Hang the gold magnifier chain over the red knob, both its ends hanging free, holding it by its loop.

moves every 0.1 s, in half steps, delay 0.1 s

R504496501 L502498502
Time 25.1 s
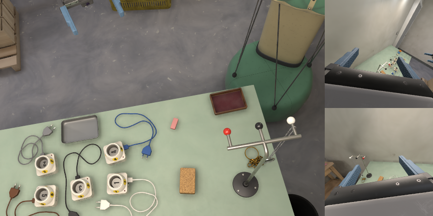C565 R445651377543518411411493456110e435734510 L608608333428522434432497573110e725688337

R512508499502500502500
R523524495507500503500
R539540490509500504500 L505498503
R552554487513500505500
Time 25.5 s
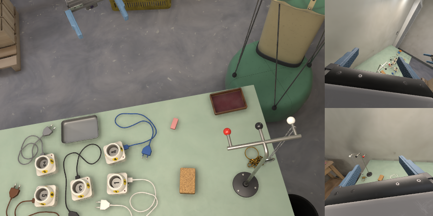C565 R449655376542521412411493455110e435734510 L608608333428522434432497573110e725688337

R562566483516498507500
R568572482518498508500
R571578479520500508500
R571578479518500508493
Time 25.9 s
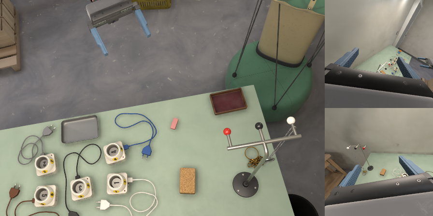C565 R462670372542534416411494454110e436735512 L608608333428522434432497573110e725688337

R572578481518498508500
R570578481520498508483
R570578481520498508500e511520463
R569576479518500506491
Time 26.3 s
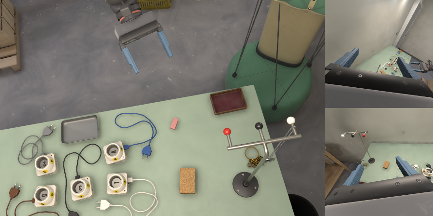C565 R476688367540548422412495453093e436736510 L608608333428522434432497573110e725688337

R571578479518500506500
R570576481518498508490
R568578482520498508500
R568576482520500508491
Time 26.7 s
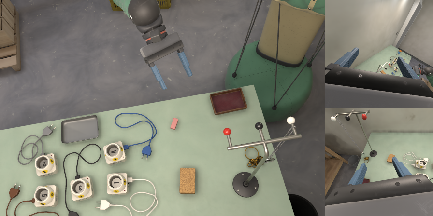C565 R491705362537560429413497451074e439740503 L608608333428522434432497573110e725688337

R568576482518500508500
R566574482518498508491
R565576480518498506500
R565574478515500505490
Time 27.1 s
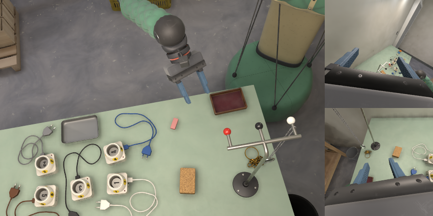C565 R506723357534572439413499450056e442744493 L608608333428522434432497573110e725688337

R563574479511500504500
R563578477505500503491
R562580473502500502500 L499496504
R557576472500500500490
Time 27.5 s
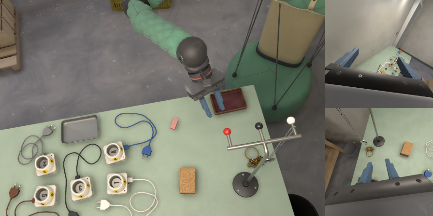C565 R520740352532576444413500451037e448751483 L609608333428522434432497573110e725688337

R555578468
R554578466500500500493
R551580463
R547576460
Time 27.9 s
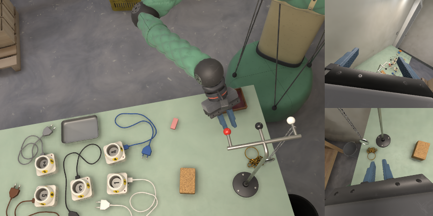C565 R532758344532577445413500450020e456760477 L609608333428522434432497573110e725688337

R544578458
R544578456
R538570455
R530564459
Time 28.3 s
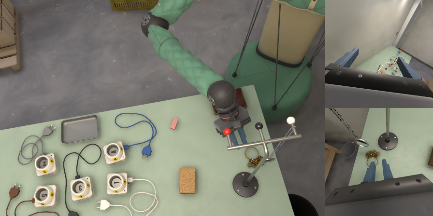C565 R542775334532577445413500450020e465769470 L609608333428522434432497573110e725688337

R522550467
R515536476
R507518486
R503504495
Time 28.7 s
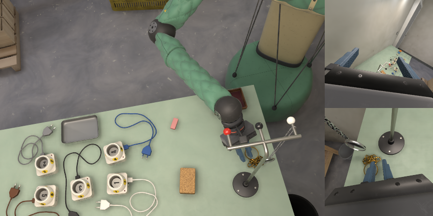C565 R547786327532577445413500450020e472774466 L609608333428522434432497573110e725688337

hold
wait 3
R499496504
R499494504 L499496504
hold
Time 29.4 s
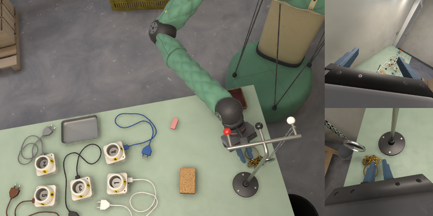C565 R547786326532577444413500450020e472774465 L609608333428522434432497573110e725688337

hold
hold
R503504487498496500494
R506512472498494500500
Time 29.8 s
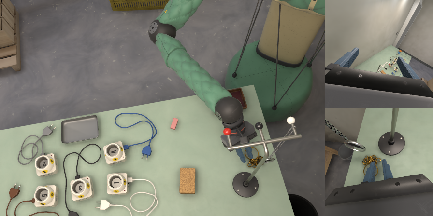C565 R547786326532577444413500450020e472774465 L609608333428522434432497573110e725688337

R506516470500496500500
R503516477500498500500
R502508489
hold
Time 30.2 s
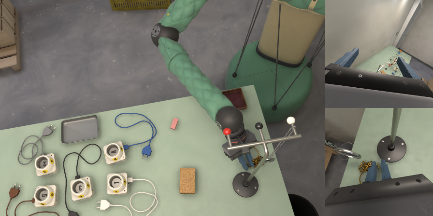C565 R548790320534577445415500448014e475774461 L609608333428522434432497573110e725688337

hold
hold
hold
R500500502
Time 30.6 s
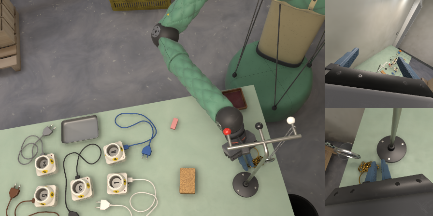C565 R548790320534576445415500448014e475774461 L609608333428522434432497573110e725688337

R500502502
R500504502
hold
R499502504
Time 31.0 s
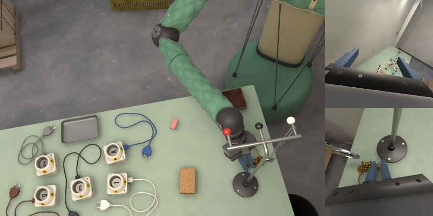C565 R548791319534577445415500448014e475775461 L609608333428522434432497573110e725688337

R499502504
R498504502
R498496502
hold
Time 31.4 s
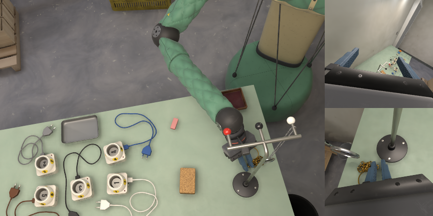C565 R548792320534576445415500448014e476775461 L609608333428522434432497573110e725688337

R500498502
hold
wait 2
R498498502500500500486
hold
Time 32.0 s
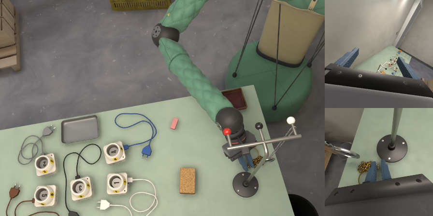C565 R548791320534576445415500448014e475775461 L609608333428522434432497573110e725688337

hold
R500498502
hold
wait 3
R488486509500504500500
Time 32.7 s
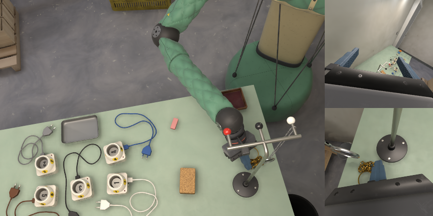C565 R548792320534576445415500448000e475775461 L609608333428522434432497573110e725688337

R475476516500510500500
R469474519502520500500
R470480521502530502500
R468484523502534502500
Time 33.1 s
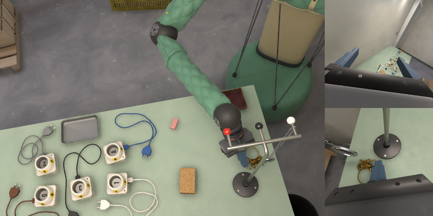C565 R545789321531577444412500452000e474774464 L609608333428522434432497573110e725688337

R468490525500534500500
R468498525498534500500
R469500527498536500500
R468500525500534500500
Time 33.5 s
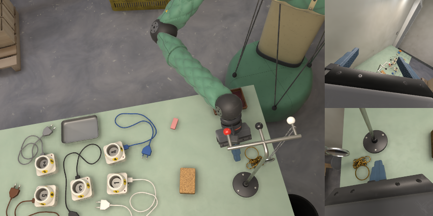C565 R537787327513577438402500479000e473777469 L609608333428522434432497573110e725688337

R468504525500534500500
R468506525500536500500
R468506525502536500500
R468506523500534502500
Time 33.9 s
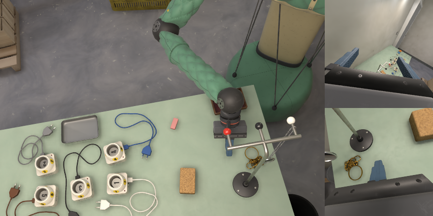C565 R531788332497577437400501505000e476782473 L609608333428522434432497573110e725688337

R468508523500534502500
R470508521498534500500
R471506516496530501500e496496499
R486506509498520500500e486484493
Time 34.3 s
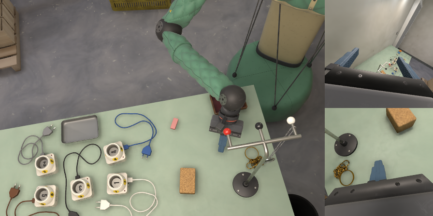C565 R524790336481577439405500530000e479786476 L609608333428522434432497573110e725688337

R500500502e493486485
R514498497e502494481
R518496496e502494479
R512496498
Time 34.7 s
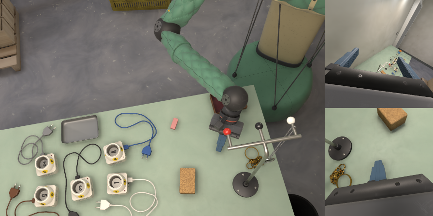C565 R523791337476577441408500538000e476783475 L609608333428522434432497573110e725688337

hold
hold
hold
R513492493504486501513
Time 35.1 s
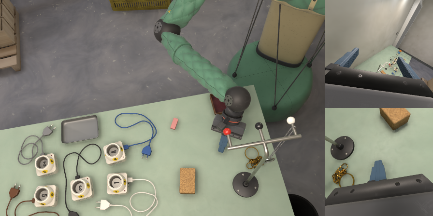C565 R524791336476577441408500538000e476783473 L609608333428522434432497573110e724688337

R525488482508474500500
R530484477508468500500
R530486479508468498500
R530484479506466499500
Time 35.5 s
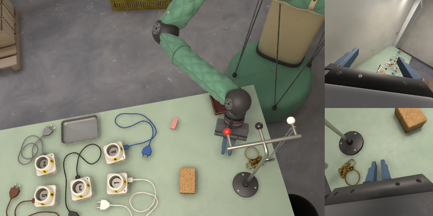C565 R530789332486580441402498520013e475779469 L609608333428522434432497573110e725688337

R529486482504466499500
R530484479504466499500
R530488479504468497500
R532490477502466498500
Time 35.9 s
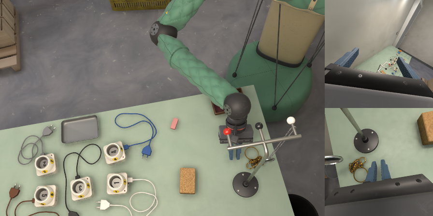C565 R537787327501582443400498495013e473774464 L609608333428522434432497573110e725688337

R530496477500468498500
R532504479500474498500
R534512478500480498500
R529514482498488498500
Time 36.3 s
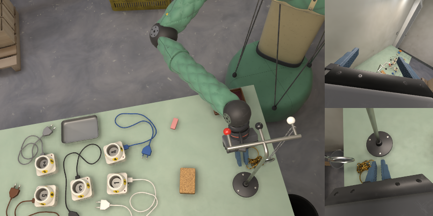C565 R544787322514582445403500474013e474771459 L609608333428522434432497573110e725688337

R518512488
R509506496
R504500501
hold
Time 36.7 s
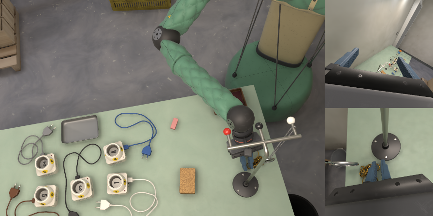C565 R547790319517582445404500471013e476772456 L609608333428522434432497573110e724688337

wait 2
R498500502
R498502502
R498504502
R498504502
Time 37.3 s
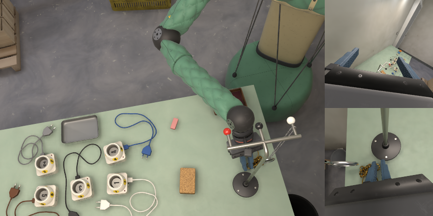C565 R547791319517582445404500471013e477773456 L609608333428522434432497573110e725688337

R498504502
R498502502
R498502502
R498502502
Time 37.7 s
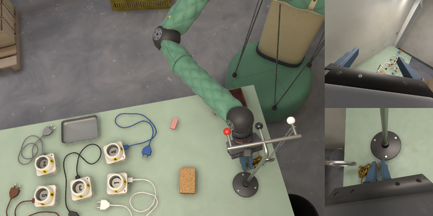C565 R547792319517582445404500471013e477773457 L609608333428522434432497573110e724688337

R498496502
hold
hold
R500498502
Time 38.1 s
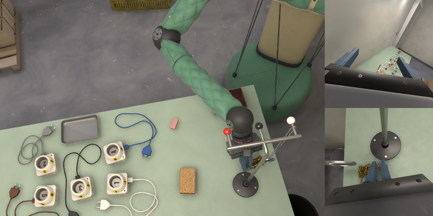C565 R547792319517582445404500471013e477773457 L609608333428522434432497573110e724688337

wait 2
R500498502500500500487
hold
R500500502
hold
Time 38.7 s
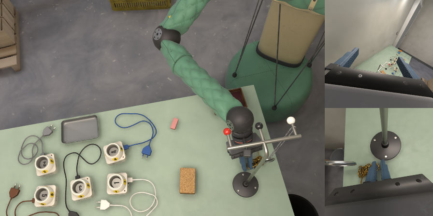C565 R547792319517582445404500471003e477773457 L609608333428522434432497573110e725688337

hold
hold
hold
hold
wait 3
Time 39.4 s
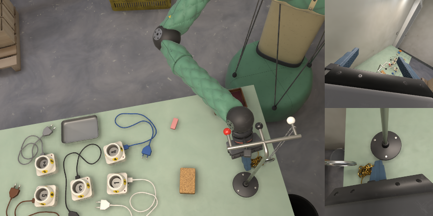C565 R547792319517582445404500471000e477773457 L609608333428522434432497573110e724688337

hold
hold
R490498502500502500500
R482496502502506500500
R470496502502510500500
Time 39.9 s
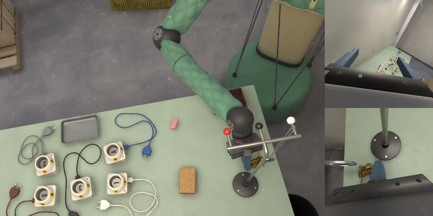C565 R547792319517582445404500471000e477773457 L609608333428522434432497573110e724688337

R464496504500512500500
R456498505498516500500
R450498504498518500500
R447496503500518500500
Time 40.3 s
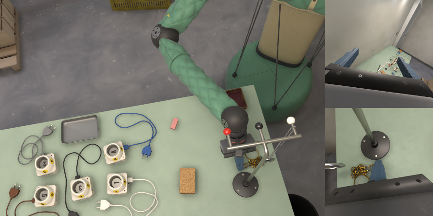C565 R539792319511582444402500480000e475773459 L608608333428522434432497573110e724688337

R446498503500518500500
R447498503500518500500
R452498504500516500500
R460498504500512502500
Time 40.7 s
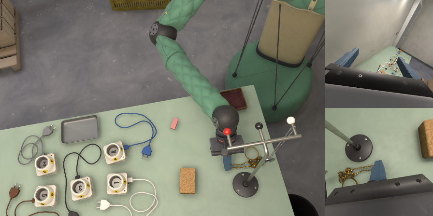C565 R528792319504582443400501494000e473773463 L609608333428522434432497573110e725688337

R468498503500508502500
R484498501500506500500
R500498502
R515498503
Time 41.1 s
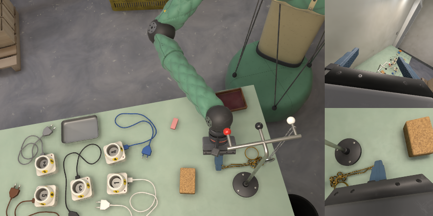C565 R521792319500582443400500500000e471772464 L609608333428522434432497573110e725688337

R523498501
R519498502
hold
hold
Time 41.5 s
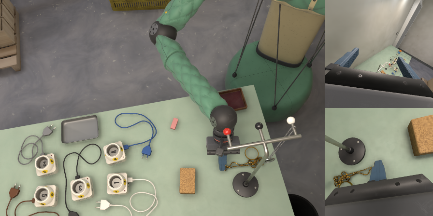C565 R525792319499582443400500501000e473773463 L609608333428522434432497573110e725688337

hold
hold
hold
hold
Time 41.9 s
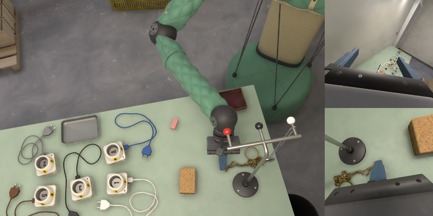C565 R525792320499582443400500501000e473773463 L609608333428522434432497573110e725688337

R500498502500500500513
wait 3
R498496502
hold
hold
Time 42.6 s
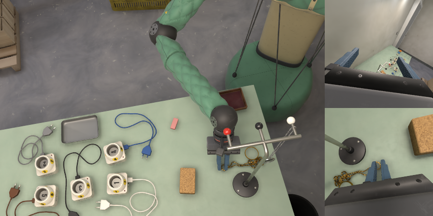C565 R525792320499582443400500501013e473773463 L609608333428522434432497573110e725688337

R497496505
R496496509
R497498515
R498498521
R501496522
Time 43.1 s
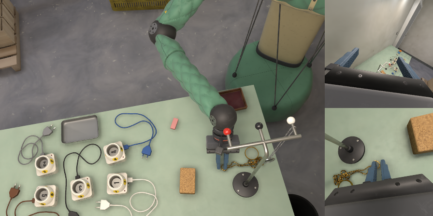C565 R524792321499582443400500501013e472773464 L609608333428522434432497573110e725688337

R501496522
R499496515508500500500
R499494504520500500500
R500492500529500500500
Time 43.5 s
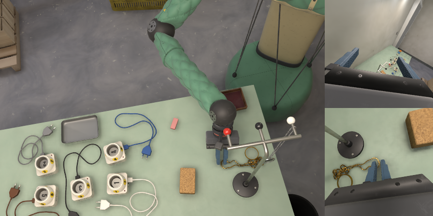C565 R524792325499583445400500501013e471773466 L609608333428522434432497573110e725688337

R500490500533498499500
R500488500533498499500
R500488500535500499500
R500490500533500499500
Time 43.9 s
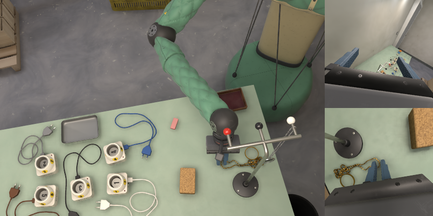C565 R524790324500594465400500500013e472767455 L609608333428522434432497573110e725688337

R500490500531500500500
R500490500533500499500
R500488500533500501500e524462438
R500490500525500501500e514464452
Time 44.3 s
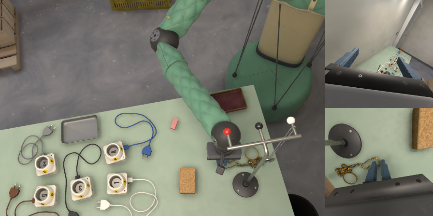C565 R524789324500599489400500500013e476761444 L609608333428522434432497573110e725688337

hold
R499496504502500500500
hold
hold
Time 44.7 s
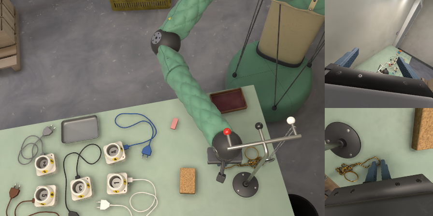C565 R524788324500600500400500500013e477757439 L609608333428522434432497573110e724688337

R500500500500494500500
R500506500500482500500
R500508500500476500500
R498508500500474500500
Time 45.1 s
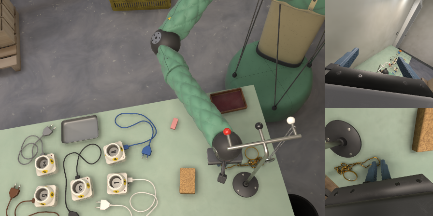C565 R524789323500600500400500494013e477756439 L609608333428522434432497573110e725688337

R500506500500474500500
R500504500500474498500
R500504500500480498500
R498504502
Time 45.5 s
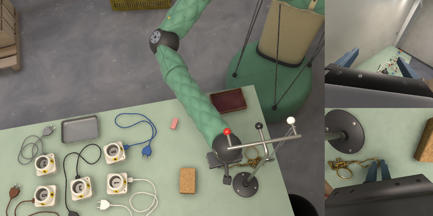C565 R524791323500600500403500475013e476754438 L609608333428522434432497573110e724688337

R498506502
R498506502
R500504502
R500504502
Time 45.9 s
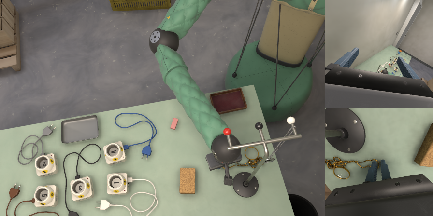C565 R524793323500600500404501471013e476755439 L609608333428522434432497573110e725688337

R501504504
R498496502
hold
hold
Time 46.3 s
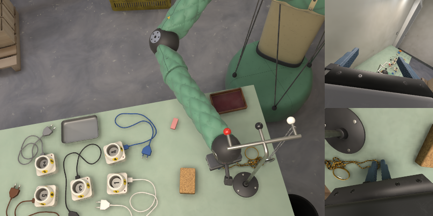C565 R524793323500600500404500471013e476755439 L609608333428522434432497573110e725688337

R501498504
hold
hold
R498496502500500500487
R498498502
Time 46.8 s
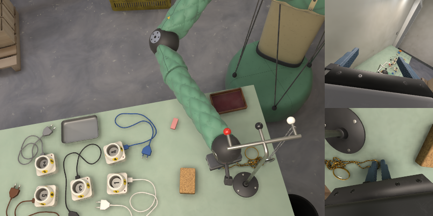C565 R524793323500600500404500471013e476755439 L609608333428522434432497573110e725688337

hold
hold
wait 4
R503478505496500501500
R508458511494500501500
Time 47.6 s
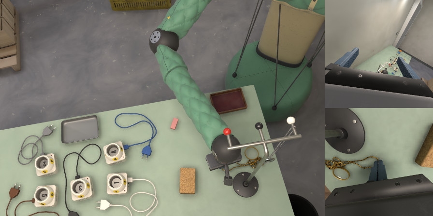C565 R524793323500600500404500471001e476755439 L609608333428522434432497573110e725688337

R520438518486500501500
R530430528477498499500
R538426535473492499500
R542428536473484499500
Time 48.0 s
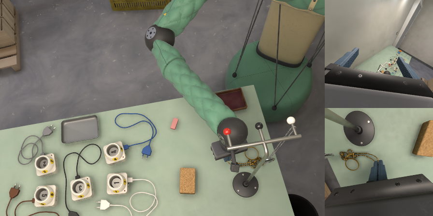C565 R529780327500599487405496471001e472753442 L609608333428522434432497573110e724688337

R540434533474476501500e484498520
R532440528477472505500e485496515 L498498502
R528438525477472507500
R525434523477472507500
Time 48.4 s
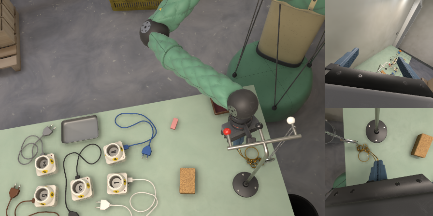C565 R538766333501595469412487455001e467752448 L609608333428522434432497573110e725688337

R521434520477474509500
R520432518478474511500
R518430517478474513500
R515430515476474513500
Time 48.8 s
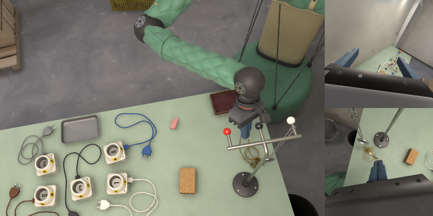C565 R542752337502588453423471442001e462747450 L609608333428522434432497573110e725688337

R513430514476474513500
R513430512476474513500
R511428512479476515500
R511426512481476518500
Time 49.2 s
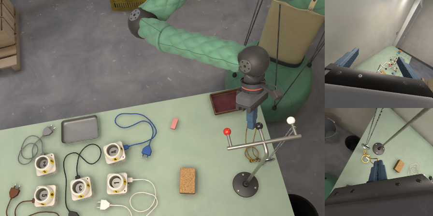C565 R545739339504580441437455436001e457741452 L609608333428522434432497573110e725688337

R506424511486476519500
R499424506492476520500
R490428502496478519500
R480430500498478519500
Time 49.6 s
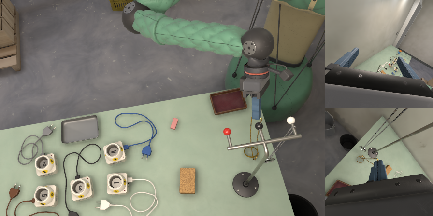C565 R546722341504574433459440431001e454730450 L609608333428522434432497573110e725688337

R471434498500478518500
R462436496498478519500
R457444491498478519500
R452448488498478519500
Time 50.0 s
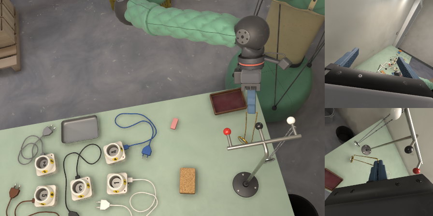C565 R539709339504574433480435427001e449718451 L609608333428522434432497573110e725688337

R450450488498480519500
R446450487500480518500
R446452487499484515500
R450454486498492509500
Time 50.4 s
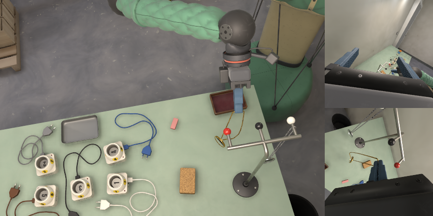C565 R528698336504574433501433426001e446709454 L609608333428522434432497573110e725688337

R459462490499496504500
R466468493
R481482498
hold
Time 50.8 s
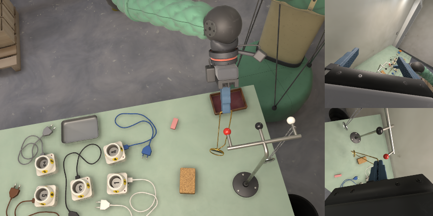C565 R520691333504574433505433426001e444704456 L609608333428522434432497573110e725688337

hold
hold
hold
hold
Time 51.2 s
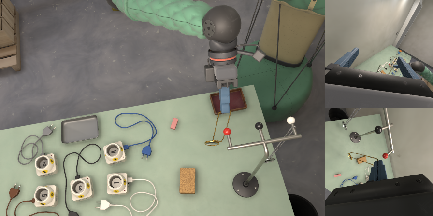C565 R520691333504574433505433426001e444704456 L609608333428522434432497573110e725688337

hold
hold
hold
hold
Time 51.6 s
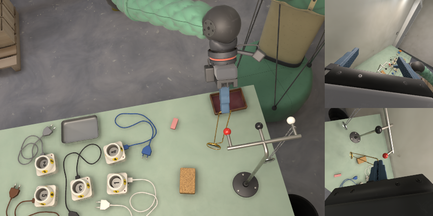C565 R520691333504574433505433426001e444704456 L609608333428522434432497573110e725688337

hold
hold
R500496492502500500500
R500496480504500501500
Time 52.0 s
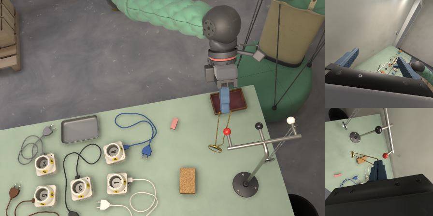C565 R520691333504574433505433426001e444704456 L609608333428522434432497573110e725688337

R502496473504500501500
R502496473504500499500
R503496475504500499500
R501496475504500501500
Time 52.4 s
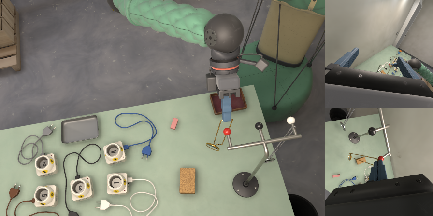C565 R521691326504576436505436424001e446702451 L609608333428522434432497573110e725688337

R501496475504500501500
R503496475504500501500
R503496475504500499500
R505498476504500499500
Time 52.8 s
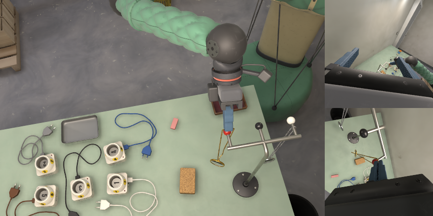C565 R521691320504579439506438421001e450700446 L609608333428522434432497573110e725688337

R503500475504500501500
R503502477504500501500
R502502489
R500498498
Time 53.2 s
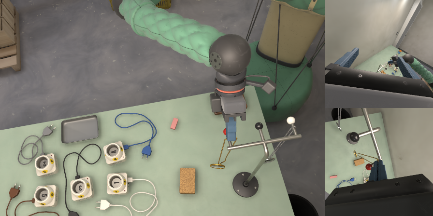C565 R522692314504581441506441419001e453699440 L609608333428522434432497573110e725688337

hold
R499496504
hold
R499494504
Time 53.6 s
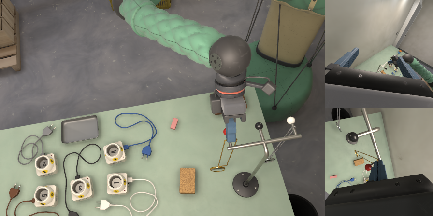C565 R522692314504581441506441419001e453699440 L609608333428522434432497573110e725688337

R501490504500500500510
R501490504500500500509
R498492502
hold
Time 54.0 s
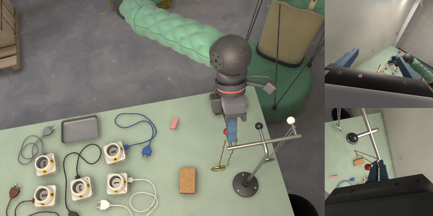C565 R522691314504581441506441419010e453698440 L609608333428522434432497573110e725688337

R499496504
R500488508
R499472513
R497454523498500498500
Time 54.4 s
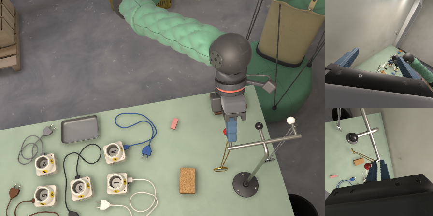C565 R522689315504581441506441419010e453698440 L609608333428522434432497573110e725688337

R498444537496500499515
R496440550
R494438557496500501530
R493438563496500499500e488488519
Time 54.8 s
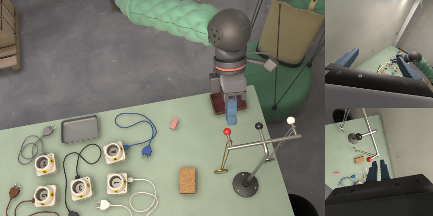C565 R522680321504580440505440420010e451693443 L609608333428522434432497573110e725688337

R493442565496500499524
R494448560496500499500
R494452557496500501515
R495464546498500500500
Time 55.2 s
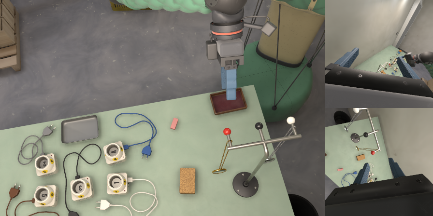C565 R520666335504577437505436423066e447689449 L609608333428522434432497573110e725688337

R497470535
R499482523
R498492511
hold
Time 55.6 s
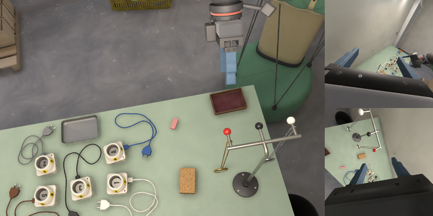C565 R520661342504577436505436423070e445687453 L609608333428522434432497573110e725688337

hold
hold
hold
hold
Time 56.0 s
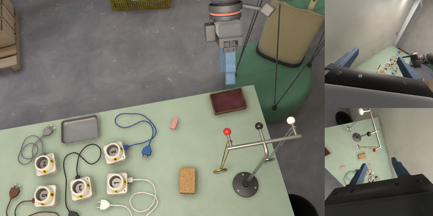C565 R520662341504577436505436423070e444686453 L608608333428522434432497573110e725688337

hold
hold
hold
hold
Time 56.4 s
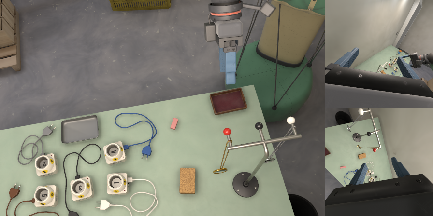C565 R520662341504577436505436423070e444686453 L609608333428522434432497573110e725688337

hold
hold
hold
hold
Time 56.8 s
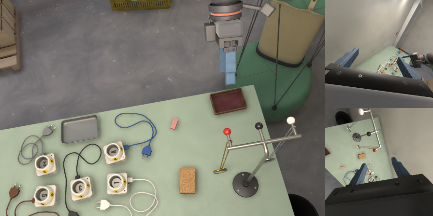C565 R520662341504577436505436423070e444686453 L609608333428522434432497573110e725688337

done
